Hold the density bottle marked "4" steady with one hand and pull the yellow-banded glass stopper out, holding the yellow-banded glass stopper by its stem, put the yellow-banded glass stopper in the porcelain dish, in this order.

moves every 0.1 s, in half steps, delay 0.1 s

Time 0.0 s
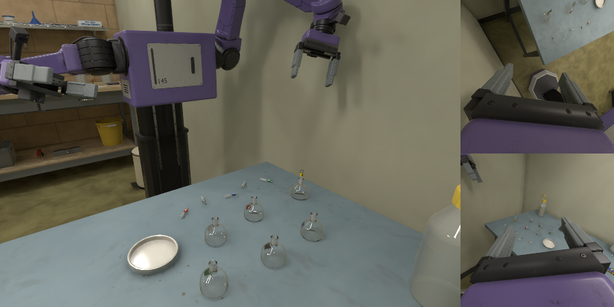C521 R425510377595507470475463411094e323507461 L559516435477590463403475499094e510434503

hold
Re499488498
Re494462499
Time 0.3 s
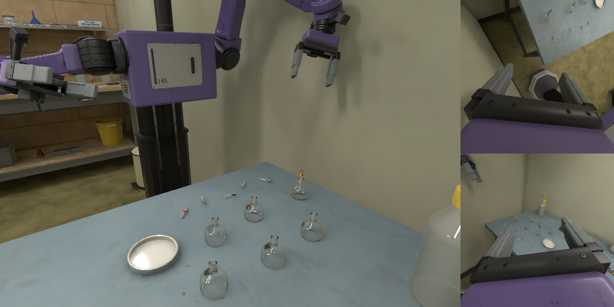C521 R425510377595507470475463411094e322507461 L559516435477590463403475499094e510434503

Re496444493
Re498430492 Le501500502
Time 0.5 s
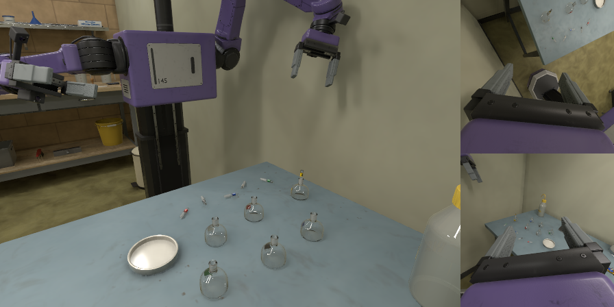C521 R425510377595507470475463411094e322506461 L559516435477590463403475499094e510434503

Re501428490
Re503426489
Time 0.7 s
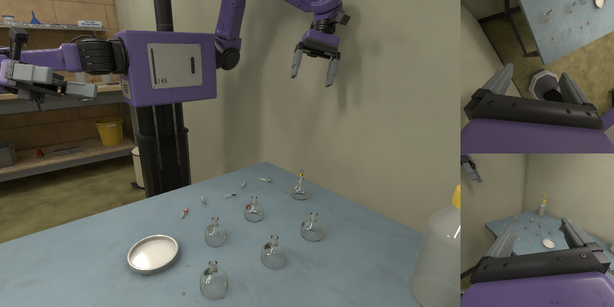C521 R425510377595507470475463411094e322501460 L559516435477590463403475499094e510434503

Re504426491
Re509426488
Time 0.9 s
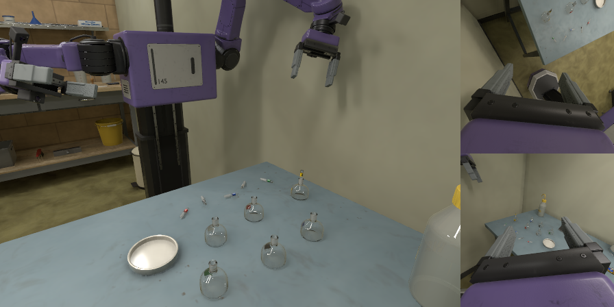C521 R425510377595507470475463411094e322495459 L559516435477590463403475499094e510434503

Re510428489
Re515426486
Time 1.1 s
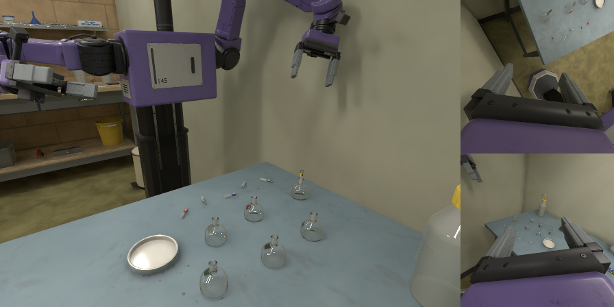C521 R425510377595507470475463410094e322489459 L559516435477590463403475499094e511434503

Re518422487
Re523420484
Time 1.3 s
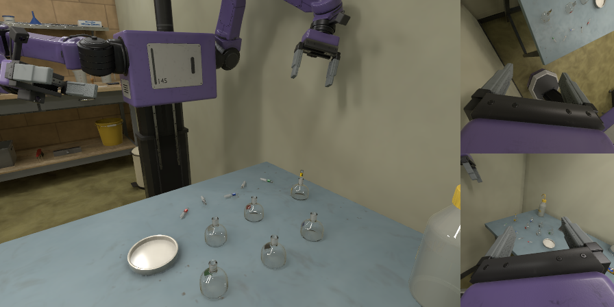C521 R425510377595507470475463411094e323484458 L559516435477590463403475499094e511434503

Re528422480
Re534418479
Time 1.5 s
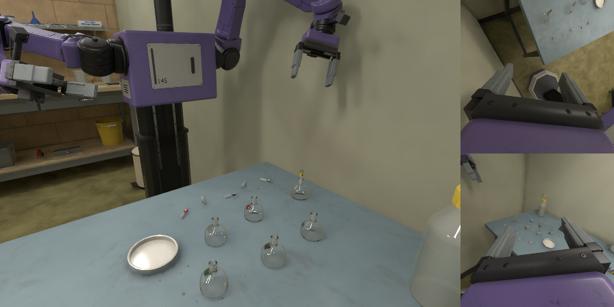C521 R425510377595507470475463410094e325477456 L559516435477590463403475499094e511434503

Re540416478
Re546414476
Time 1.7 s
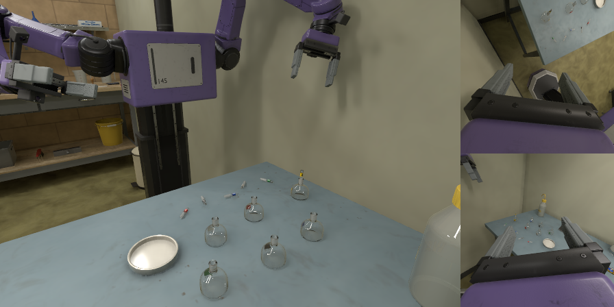C521 R425510377595507470475463410094e327471455 L559516435477590463403475499094e511434503

R501500502500500500460e551416473 L500500500500500500466
R522506501502502503460e542440472 L499508491496504500500
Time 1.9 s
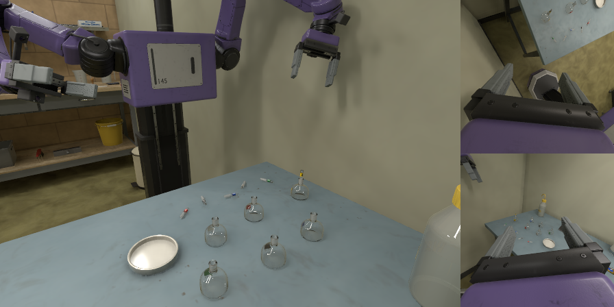C521 R425510377595507470475463410094e331465453 L559516435477590463403475499094e510434503

R548514501508504509460 L496520479490506499500
R582524499515508517462 L492534465484512501500
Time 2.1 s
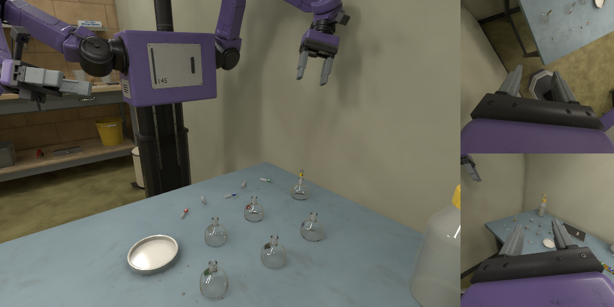C521 R426511377595508470475463410054e335459451 L559517434477590462403475500060e511434503

R608534499519510523500 L488542453481514500500
R623540502523512526500 L488548446477518500500
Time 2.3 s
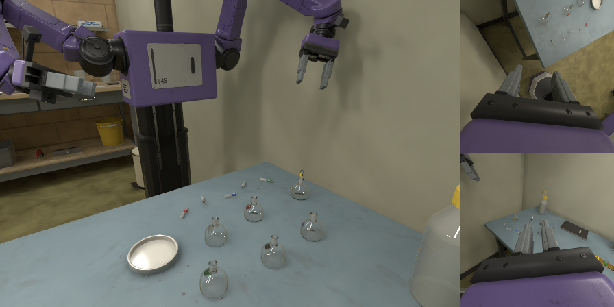C521 R432513377594513468474466410019e336458448 L558520432476588459403475504060e512435502

R631542504524512528500e478612408 L488552442476518499500
R632542505525512529500e476680388 L488552442473518498500
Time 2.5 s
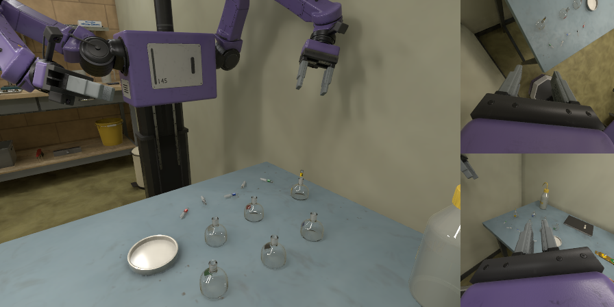C521 R442516377592522466474470408019e336460443 L557523427474586455404476510060e515436501

R634540507523512530500e498720370 L485552441473518498500
R634540507524512532500 L485552441473518498500
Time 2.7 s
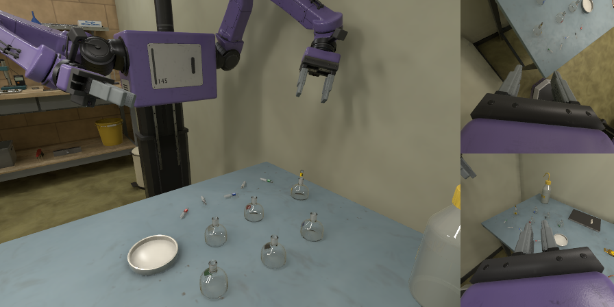C521 R452519377589530465472474407019e334471435 L556528423472583451404477516060e519438500

R641540507524512532500e603696350 L487554440473518498500
R647538506524514532500e643652355 L488556439471518499500
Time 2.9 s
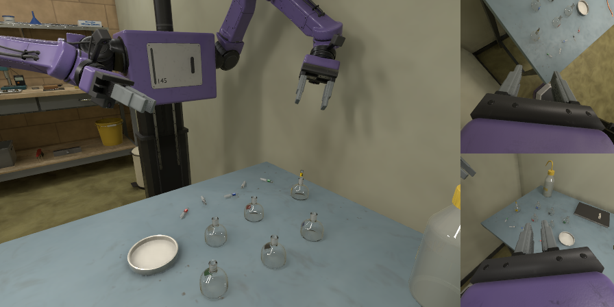C521 R462523377585540465472478407019e335489425 L555531418470579447405479523060e523440498

R651540508524514532500 L488558439472520501500
R650540511525514534500 L487556440471520499500e554558474
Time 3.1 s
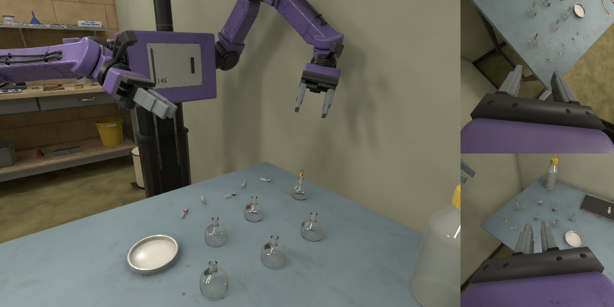C521 R473526377580549466471482406019e344503414 L554536413467575443406481529060e527444497

R648540512525514534500 L486556438471520499500e553564472
R647540510525514534500 L484556439471520499500e550568471
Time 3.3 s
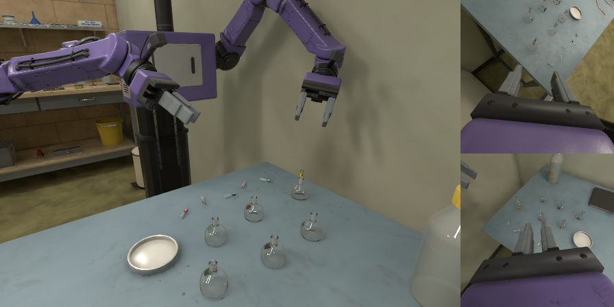C521 R485529378574558467469486406019e357510404 L553540409464571440408484536060e532448495

R646540511524514532500 L485556441471520499500e549574472
R646540511524514532500 L486554443472518501500e544576473
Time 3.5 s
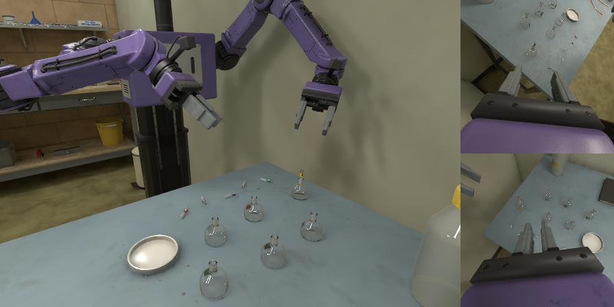C521 R496533379568567469467490406019e373514398 L552545404461567437410487542060e535453493

R640538510523514530500 L488552446472518501500
R631536511521514530500 L487546449474516500500
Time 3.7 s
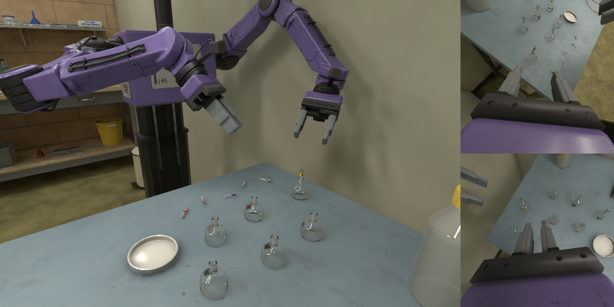C521 R507536379561574472464494407019e388514395 L551549399457562434412490547060e539459490

R618532509518512526500 L488544453476516499500
R604528509516510523500 L488538458478514499500
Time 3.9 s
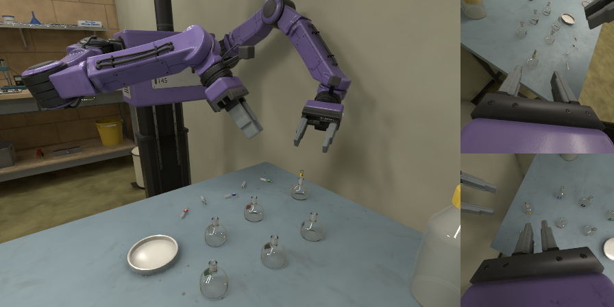C521 R517539380554580475462497408019e402512394 L550553395454557432415493552060e542465488

R590522506514510519500 L490534461481512500500
R570516504510508517500 L491528470486510499500
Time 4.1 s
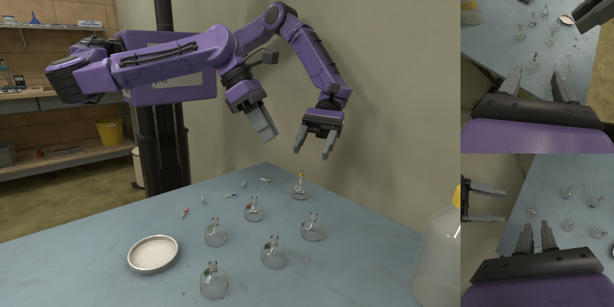C521 R525541381548585478459499409019e414510396 L549556392452554431417497555060e544471487

R546510502506506510500 L495518480
hold
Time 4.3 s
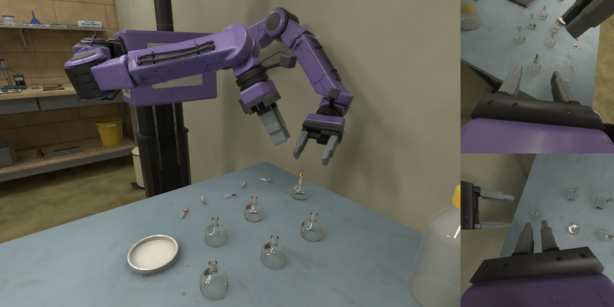C521 R531543381544588480458500409019e422508399 L548558390450551430418499558060e545475485

L498502497
hold
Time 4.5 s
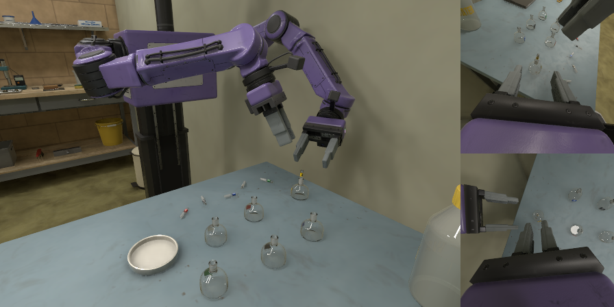C521 R533544381542588480457500410019e426507401 L548559389449550430419500558060e545477485

hold
hold
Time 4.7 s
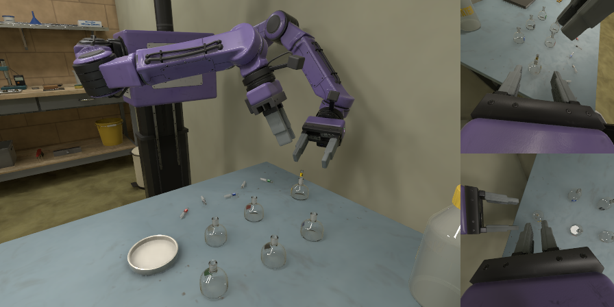C521 R532543381542588480457500410019e427507401 L548559389449550430419500558060e545478484

L492514486
L482528474
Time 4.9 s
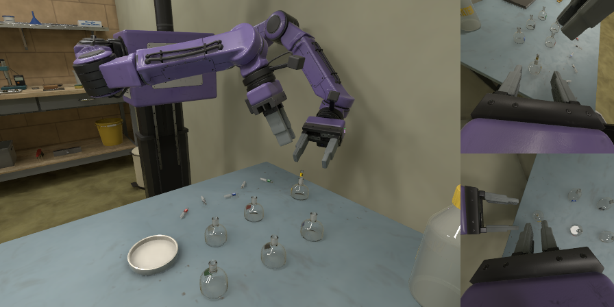C521 R533543381542588480457500410019e427507401 L548559389449550430419500558060e545478484

L471540461
L470546455
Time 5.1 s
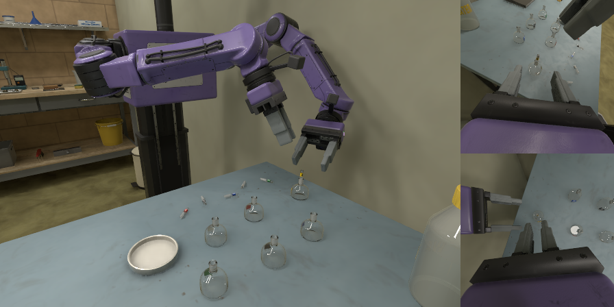C521 R533543381542588479457500410019e427507401 L547561387449550430419500559060e544479483

L470544455
L475542459
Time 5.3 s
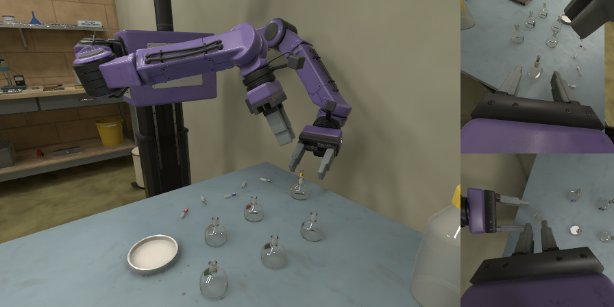C521 R533543381542588479457500410019e427507401 L544565383449550430419500559060e543483481

L476536465
L479532470
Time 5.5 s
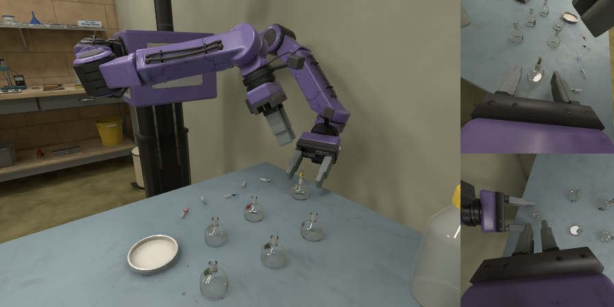C521 R533543381542588479457500410019e427507401 L542568380449550430419500559060e541488479

L485522479
hold
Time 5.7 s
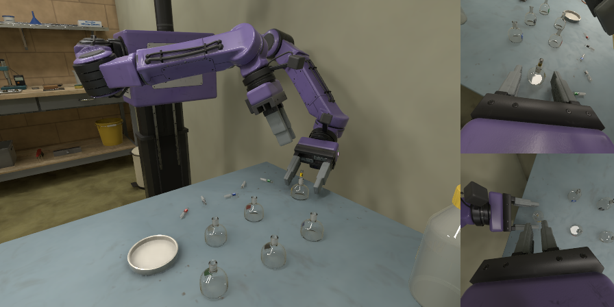C521 R533543381542588479457500410019e427507401 L540571378449550430419500559060e540492477

hold
L499500498
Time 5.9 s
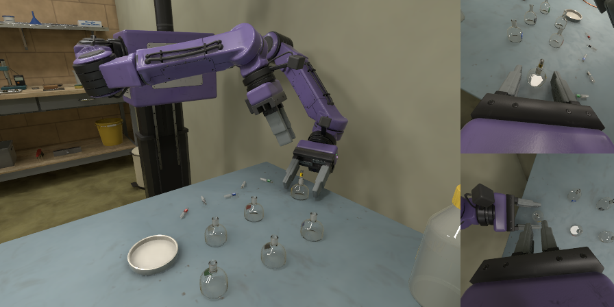C521 R533543381542588479457500410019e427507401 L540572377449550430419500559060e539494476

hold
hold
R510518496 L500500500500500500470
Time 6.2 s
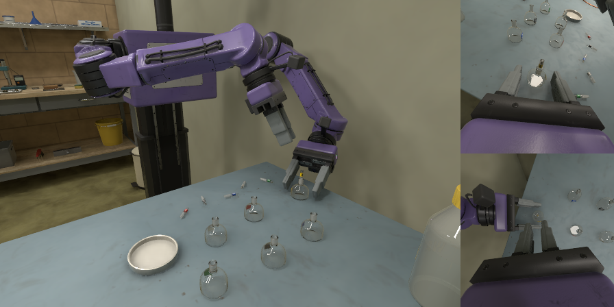C521 R533543381542588479457500410019e427507401 L540572377449550430419500558060e539494476

R521538492
R529554489 L500500500
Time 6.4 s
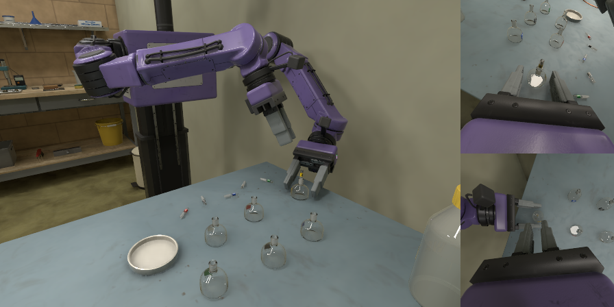C521 R533544381542588479457500410019e427507401 L540572377449550430419500558039e539494476

R532558487
R528556488
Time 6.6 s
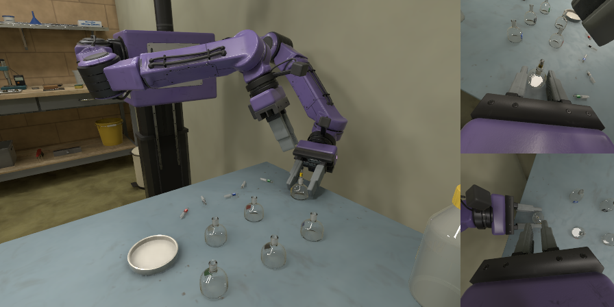C521 R535547380542588480457500410019e429509402 L540572377449550430419500558039e539494476

R526552489
R524546490
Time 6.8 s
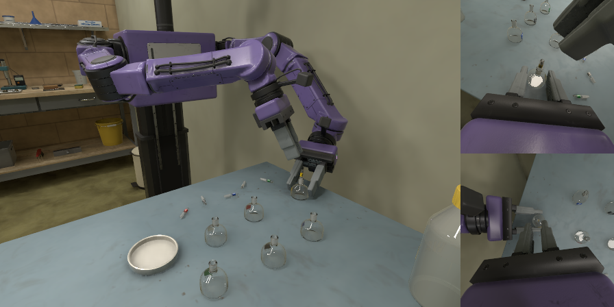C521 R537552379542588480457500410019e432510404 L540572377449550430419500558039e539494476

R523542491
R519536493
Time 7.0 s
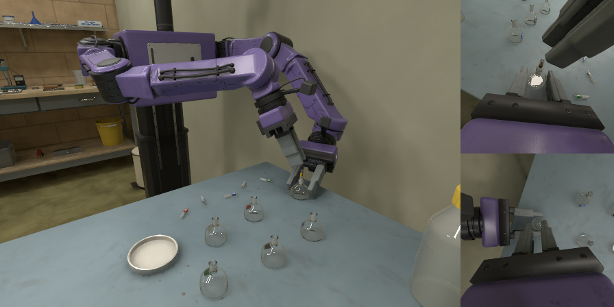C521 R539556378542588480457500410019e434512406 L540572376449550430419500558039e539494476

R516528495
R510520496
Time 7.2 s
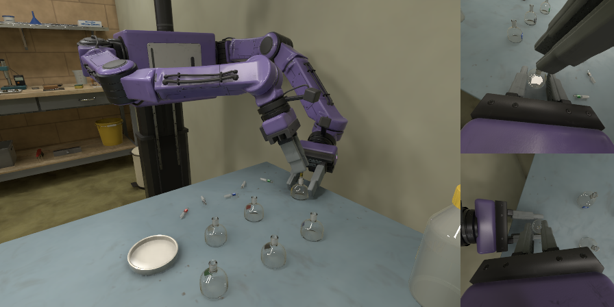C521 R541559378542588480457500410019e436513408 L540572376449550430419500558039e539494476

hold
hold
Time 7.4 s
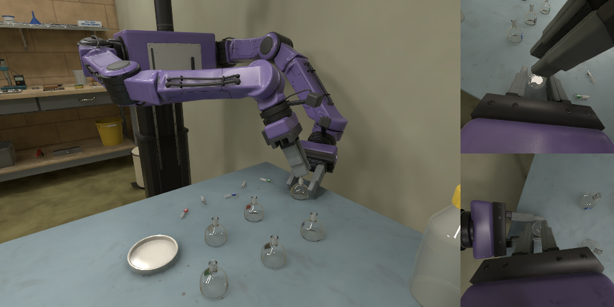C521 R542561377542588480457500410019e437513409 L540572376449550430419500558039e539494476

hold
hold
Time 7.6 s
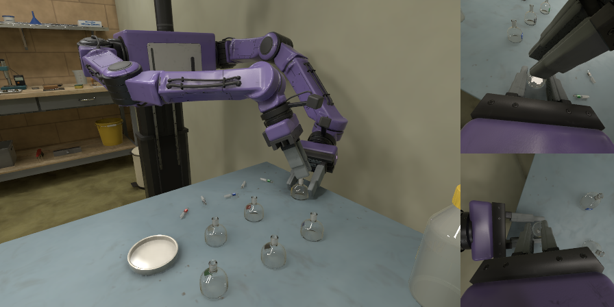C521 R542562377542588480457500410019e437513409 L540572376449550430419500558039e539494476

R500500500500500500480
hold
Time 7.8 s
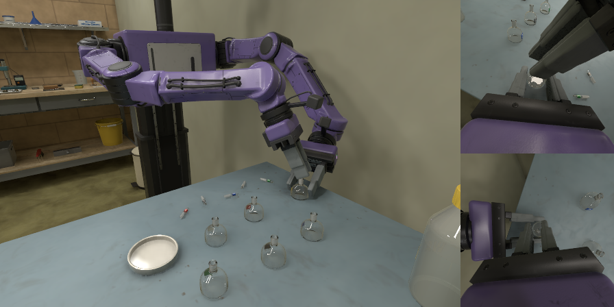C521 R542562377542588479457500410019e437513409 L540572376449550430419500558039e539494476

hold
hold
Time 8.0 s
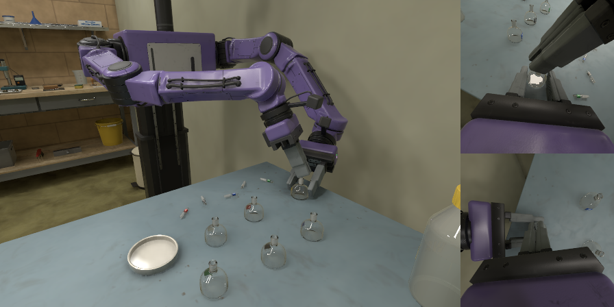C521 R542562377542588479457500410005e437513409 L540572377449550430419500559039e539494476

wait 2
R500488500
R500478500
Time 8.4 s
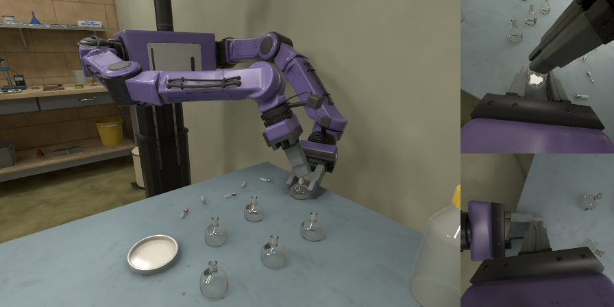C521 R542562377542588479457499410005e438513409 L540572377449550430419500559039e539494476

R501464502
R500460500
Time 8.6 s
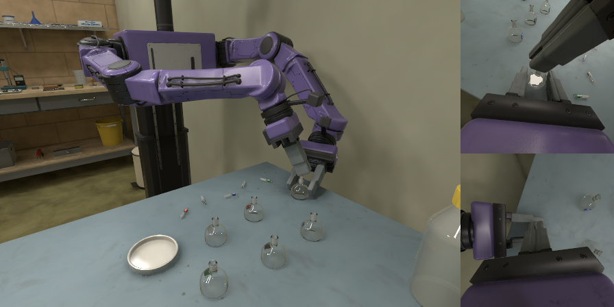C521 R542560377542588479457500410005e437513409 L540572377449550430419500558039e539494476

R500466500
hold
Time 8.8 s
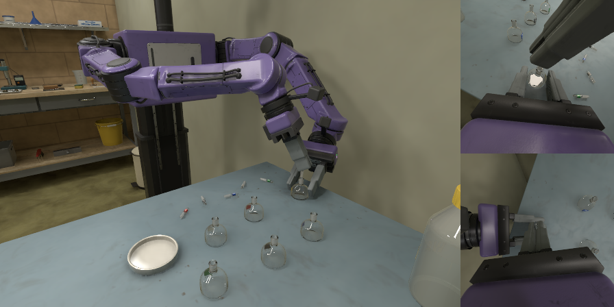C521 R542557377542588479457500410005e437511408 L540572377449550430419500558039e539494476

R500492500
hold
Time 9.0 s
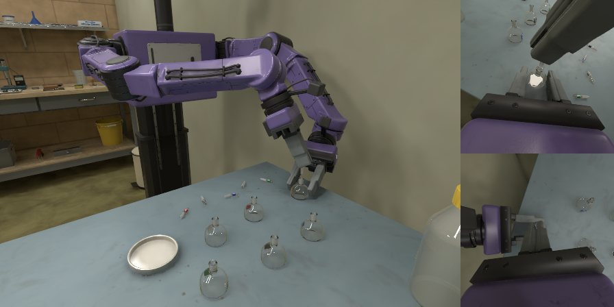C521 R542555377542588480457500410005e437510408 L540572377449550430419500558039e539494476

hold
R497472499
R491444496499502498500e488484488
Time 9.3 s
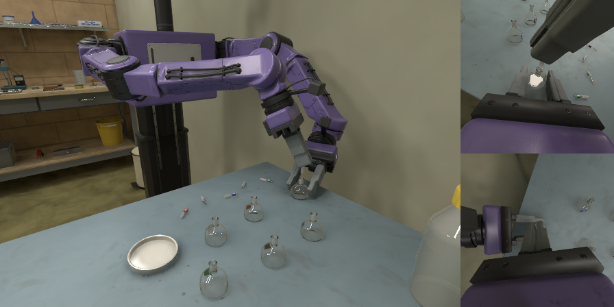C521 R542555377542588480457500410005e437510408 L540572377449550430419500558039e539494476

R464424484494508494500
R434424470488516488500
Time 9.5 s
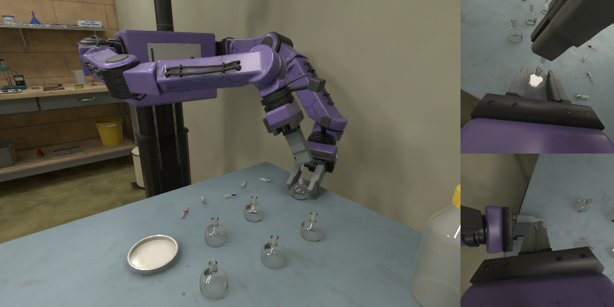C521 R542552377543588479457500410005e437509407 L540572377449550430419500558039e539494476

R401442453482524483500
R377462444477530479500
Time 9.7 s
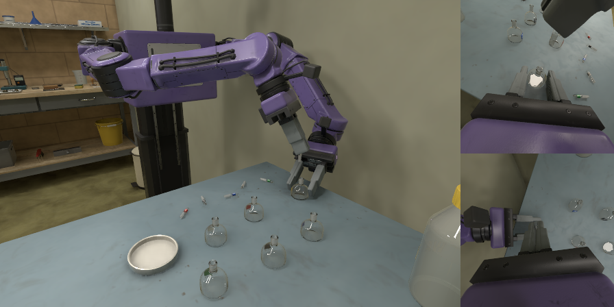C521 R539546375544587476454499411005e432508404 L540572377449550430419500558039e539494476

R363480441475534475500
R357488440475534475500e345530466
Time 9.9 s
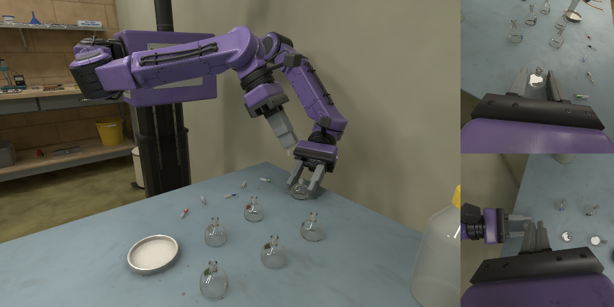C521 R530542371547582468447497415005e422509399 L540572377449550430419500558039e539494476

R356490438475534475500
R355490436474536476500
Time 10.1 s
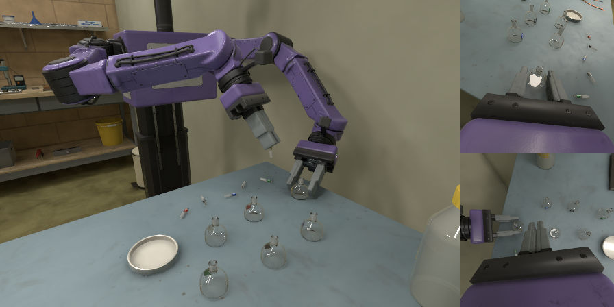C521 R519540366549576458439495421005e410511395 L540572377449550430419500558039e539494476

R355494436473536475500
R355500439473536475500
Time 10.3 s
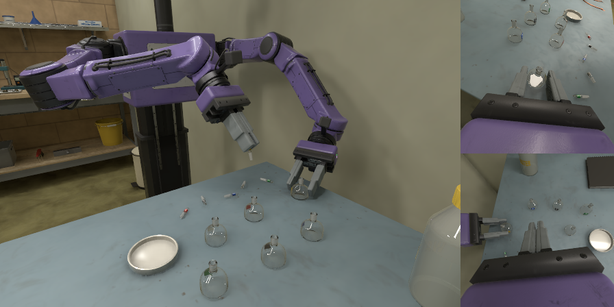C521 R508540362549570449432494427005e398513394 L540572377449550430419500558039e539494476

R357516440473534475500e366522526
R361532442474534476500e376526534
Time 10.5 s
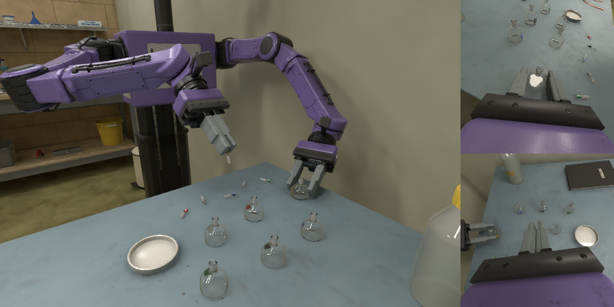C521 R497539357549563439425494434005e387514395 L540572377449550430419500559039e539494476

R370552446476532477500
R384564452479528480500
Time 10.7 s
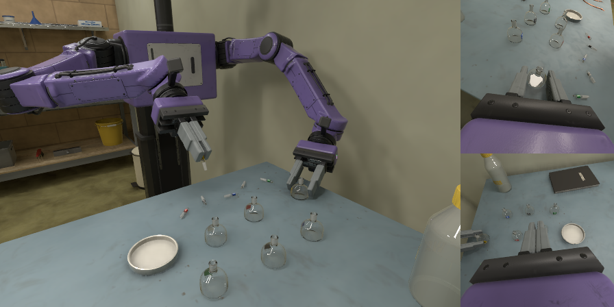C521 R486541352547555431419495442005e377516397 L540572377449550430419500559039e539494476

R400574460482522483500
R419578468485518488500
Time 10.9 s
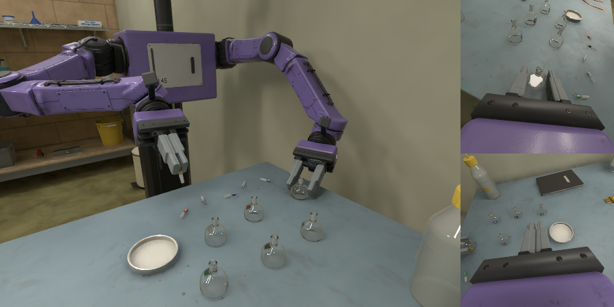C521 R477545348544548424414497449005e369518400 L540572377449550430419500558039e539494476

R436574476488514488500
R449564482490512492500
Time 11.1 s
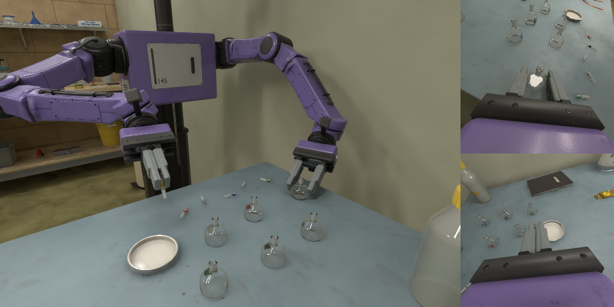C521 R470551345541543420411498453005e365519403 L540572377449550430419500558039e539494476

R465546489
R480528494496506498500
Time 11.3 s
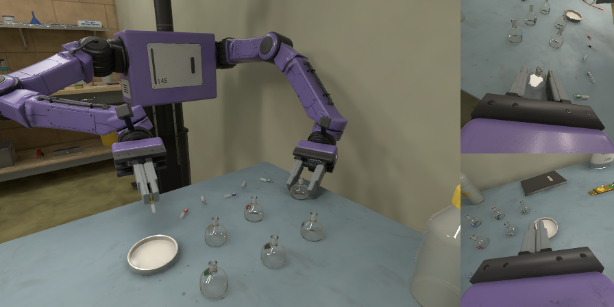C521 R465557343540539417410500457005e362520404 L540572377449550430419500558039e539494476

hold
hold
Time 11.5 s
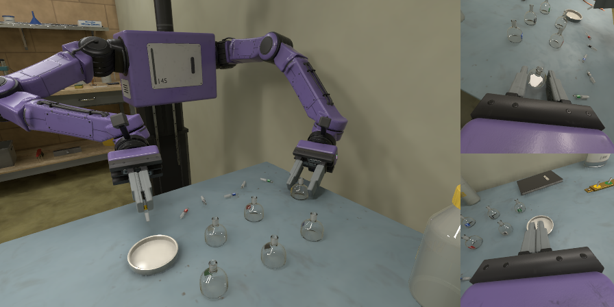C521 R463560343539538416409500458005e361521405 L540572377449550430419500558039e539494476

hold
hold
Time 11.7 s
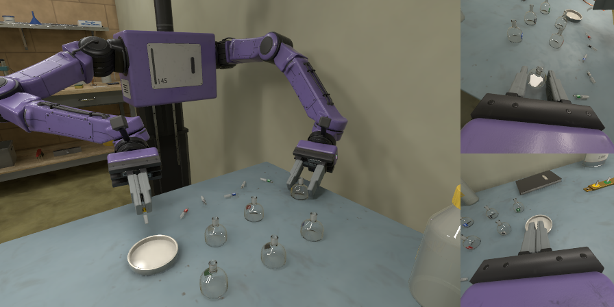C521 R463560342538538415409500459005e362521405 L540572376449550430419500558039e539494476

R507508484 L500500500500500500521
R513518471 L501498502
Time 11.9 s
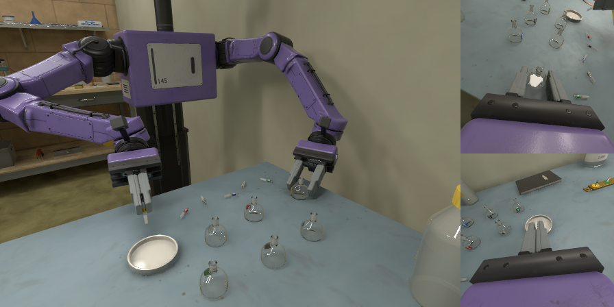C521 R463560342538538415409500459005e362521405 L540572376449550430419500558039e539494476

R518524461 L507490507
R519526458 L513480518
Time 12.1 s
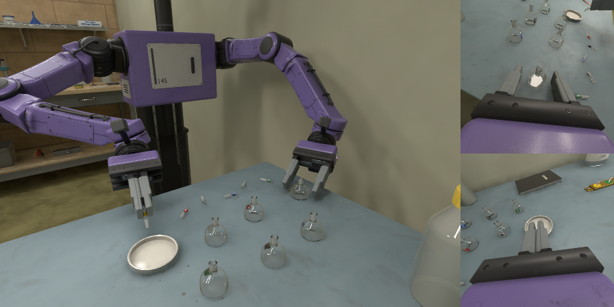C521 R464562340538538415409500459005e363522405 L540572377449550430419500558060e539494476

R518526461 L522468531
R516524464 L528458542e518446522
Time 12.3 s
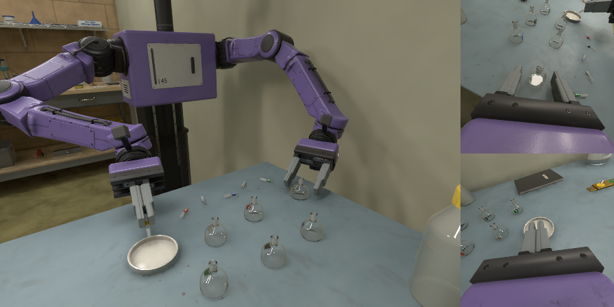C521 R465564336538538415409500459005e365523404 L541570378449550430419500558060e540492477

R514520470 L537446552
R511518472 L540440558
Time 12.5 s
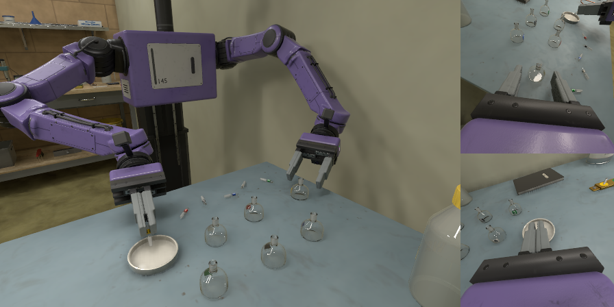C521 R467566334538538415409500459005e367524403 L543567381450550430419500558060e542488479

R510516475 L541440559
R508514479 L537444552
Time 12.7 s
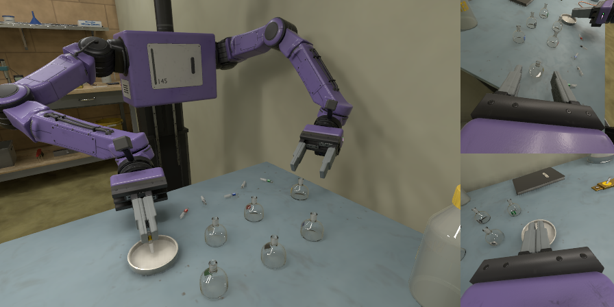C521 R468567331538538415409500459005e369525403 L546562386450550430419500558060e543483481

L526460538
R503504493
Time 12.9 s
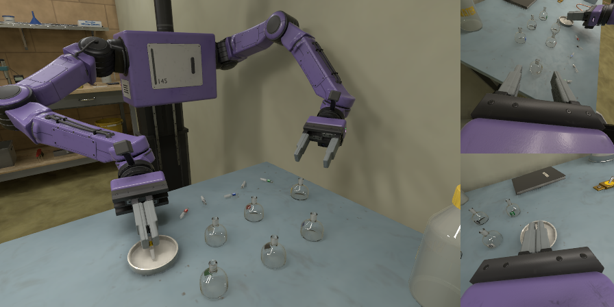C521 R468568330538538415409500459005e371526403 L549558390450550430419500558060e545478485

hold
hold
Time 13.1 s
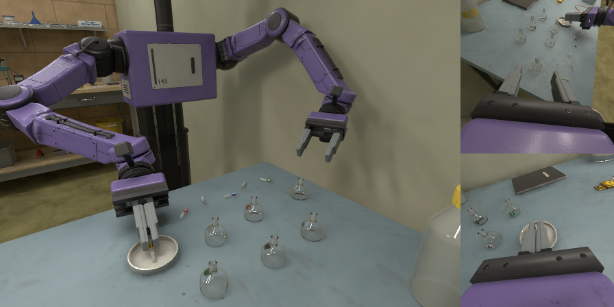C521 R469569329538538415409500459005e371526403 L550556391450550430419500558060e546476486

hold
R500500500500500500515
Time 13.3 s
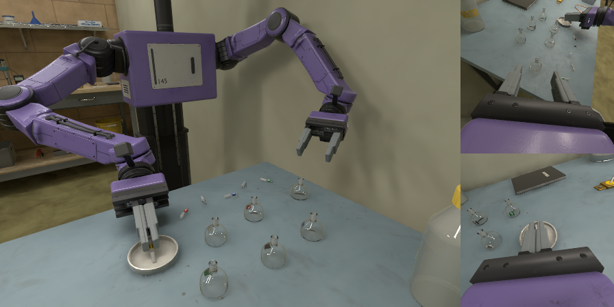C521 R469569329538538415409500459005e371526403 L550556391449550430419500558060e546475487

hold
hold
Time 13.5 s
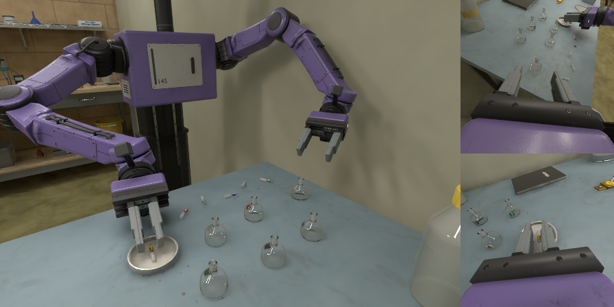C521 R469569329538538415409500459020e371526403 L551556391449550430419500558060e546475487

hold
hold
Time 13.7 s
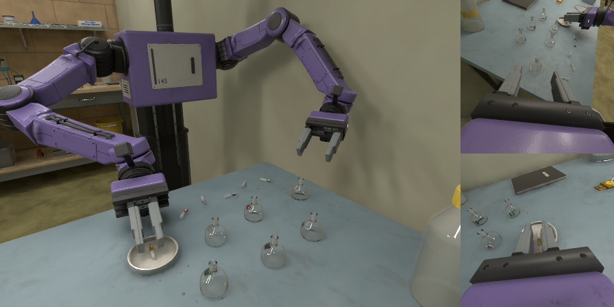C521 R469569329538538415409500459020e371526403 L551556391449550430419500558060e546475487

hold
R499496503
R493480516e484496505
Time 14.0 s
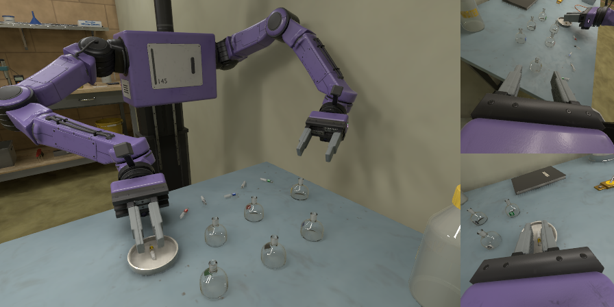C521 R469569329538538415409500459020e371526403 L551556391449550430419500558060e546475487

R485458533e469486507
R476436552
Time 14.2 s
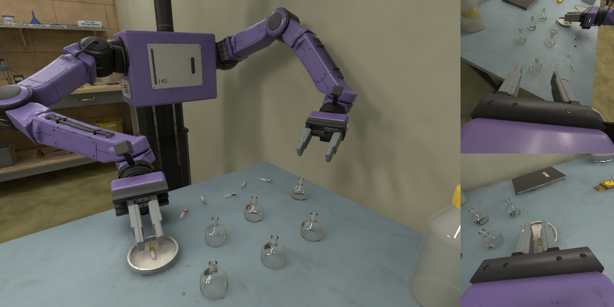C521 R468567330538538416409500459020e371526403 L551556391449550430419500558060e546475487

R470422566
R469418568
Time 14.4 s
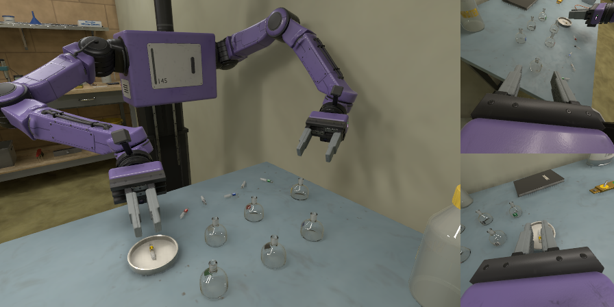C521 R466562334538538415409500459020e368524403 L551556391449550430419500558060e546475487

R472424562
R481446545
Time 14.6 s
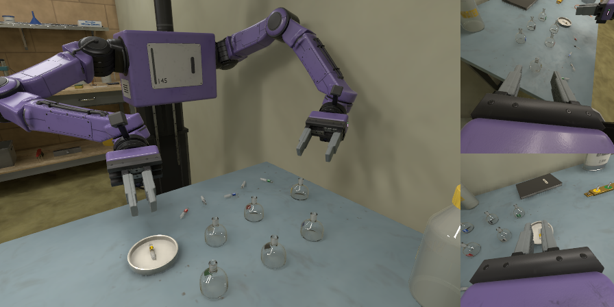C521 R464556340538537415409500459020e363521404 L550556391449550430419500558060e546475487

hold
hold
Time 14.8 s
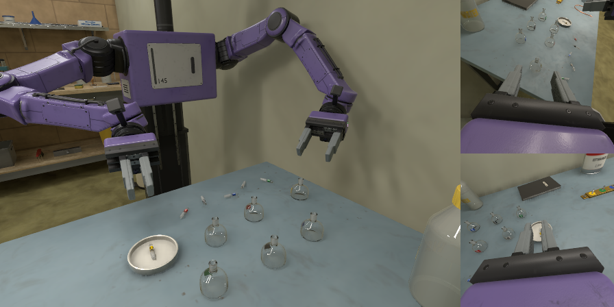C521 R462552343538538415409500459020e360518405 L550556391449550430419500558060e546475487

hold
hold
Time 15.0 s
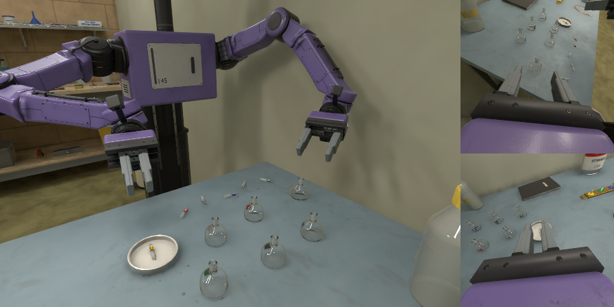C521 R462551344538538415409500459020e359517405 L551556391449550430419500558060e546475487

hold
hold
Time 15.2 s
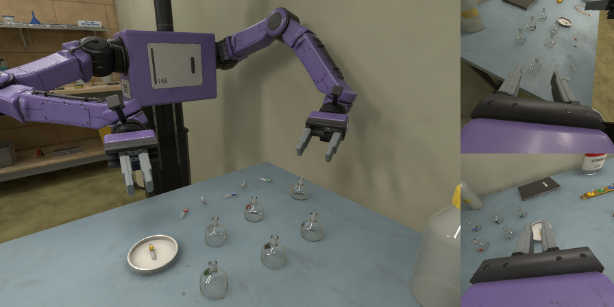C521 R462551344538538415409500459020e359517405 L551556391449550430419500558060e546475487

hold
hold
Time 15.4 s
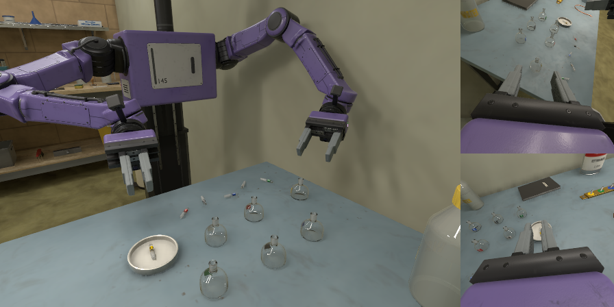C521 R462551344538538415409500459020e359517405 L551556391449550430419500558060e546475487

hold
hold
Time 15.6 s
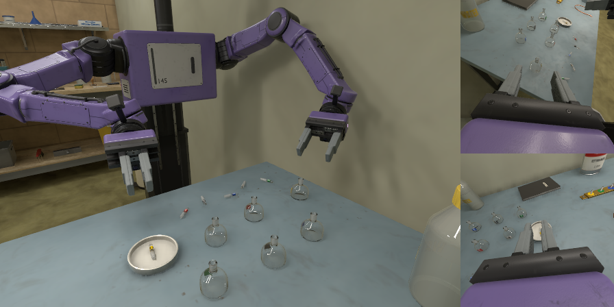C521 R462551344538538415409500459020e359517405 L551556391449550430419500558060e546475487

done
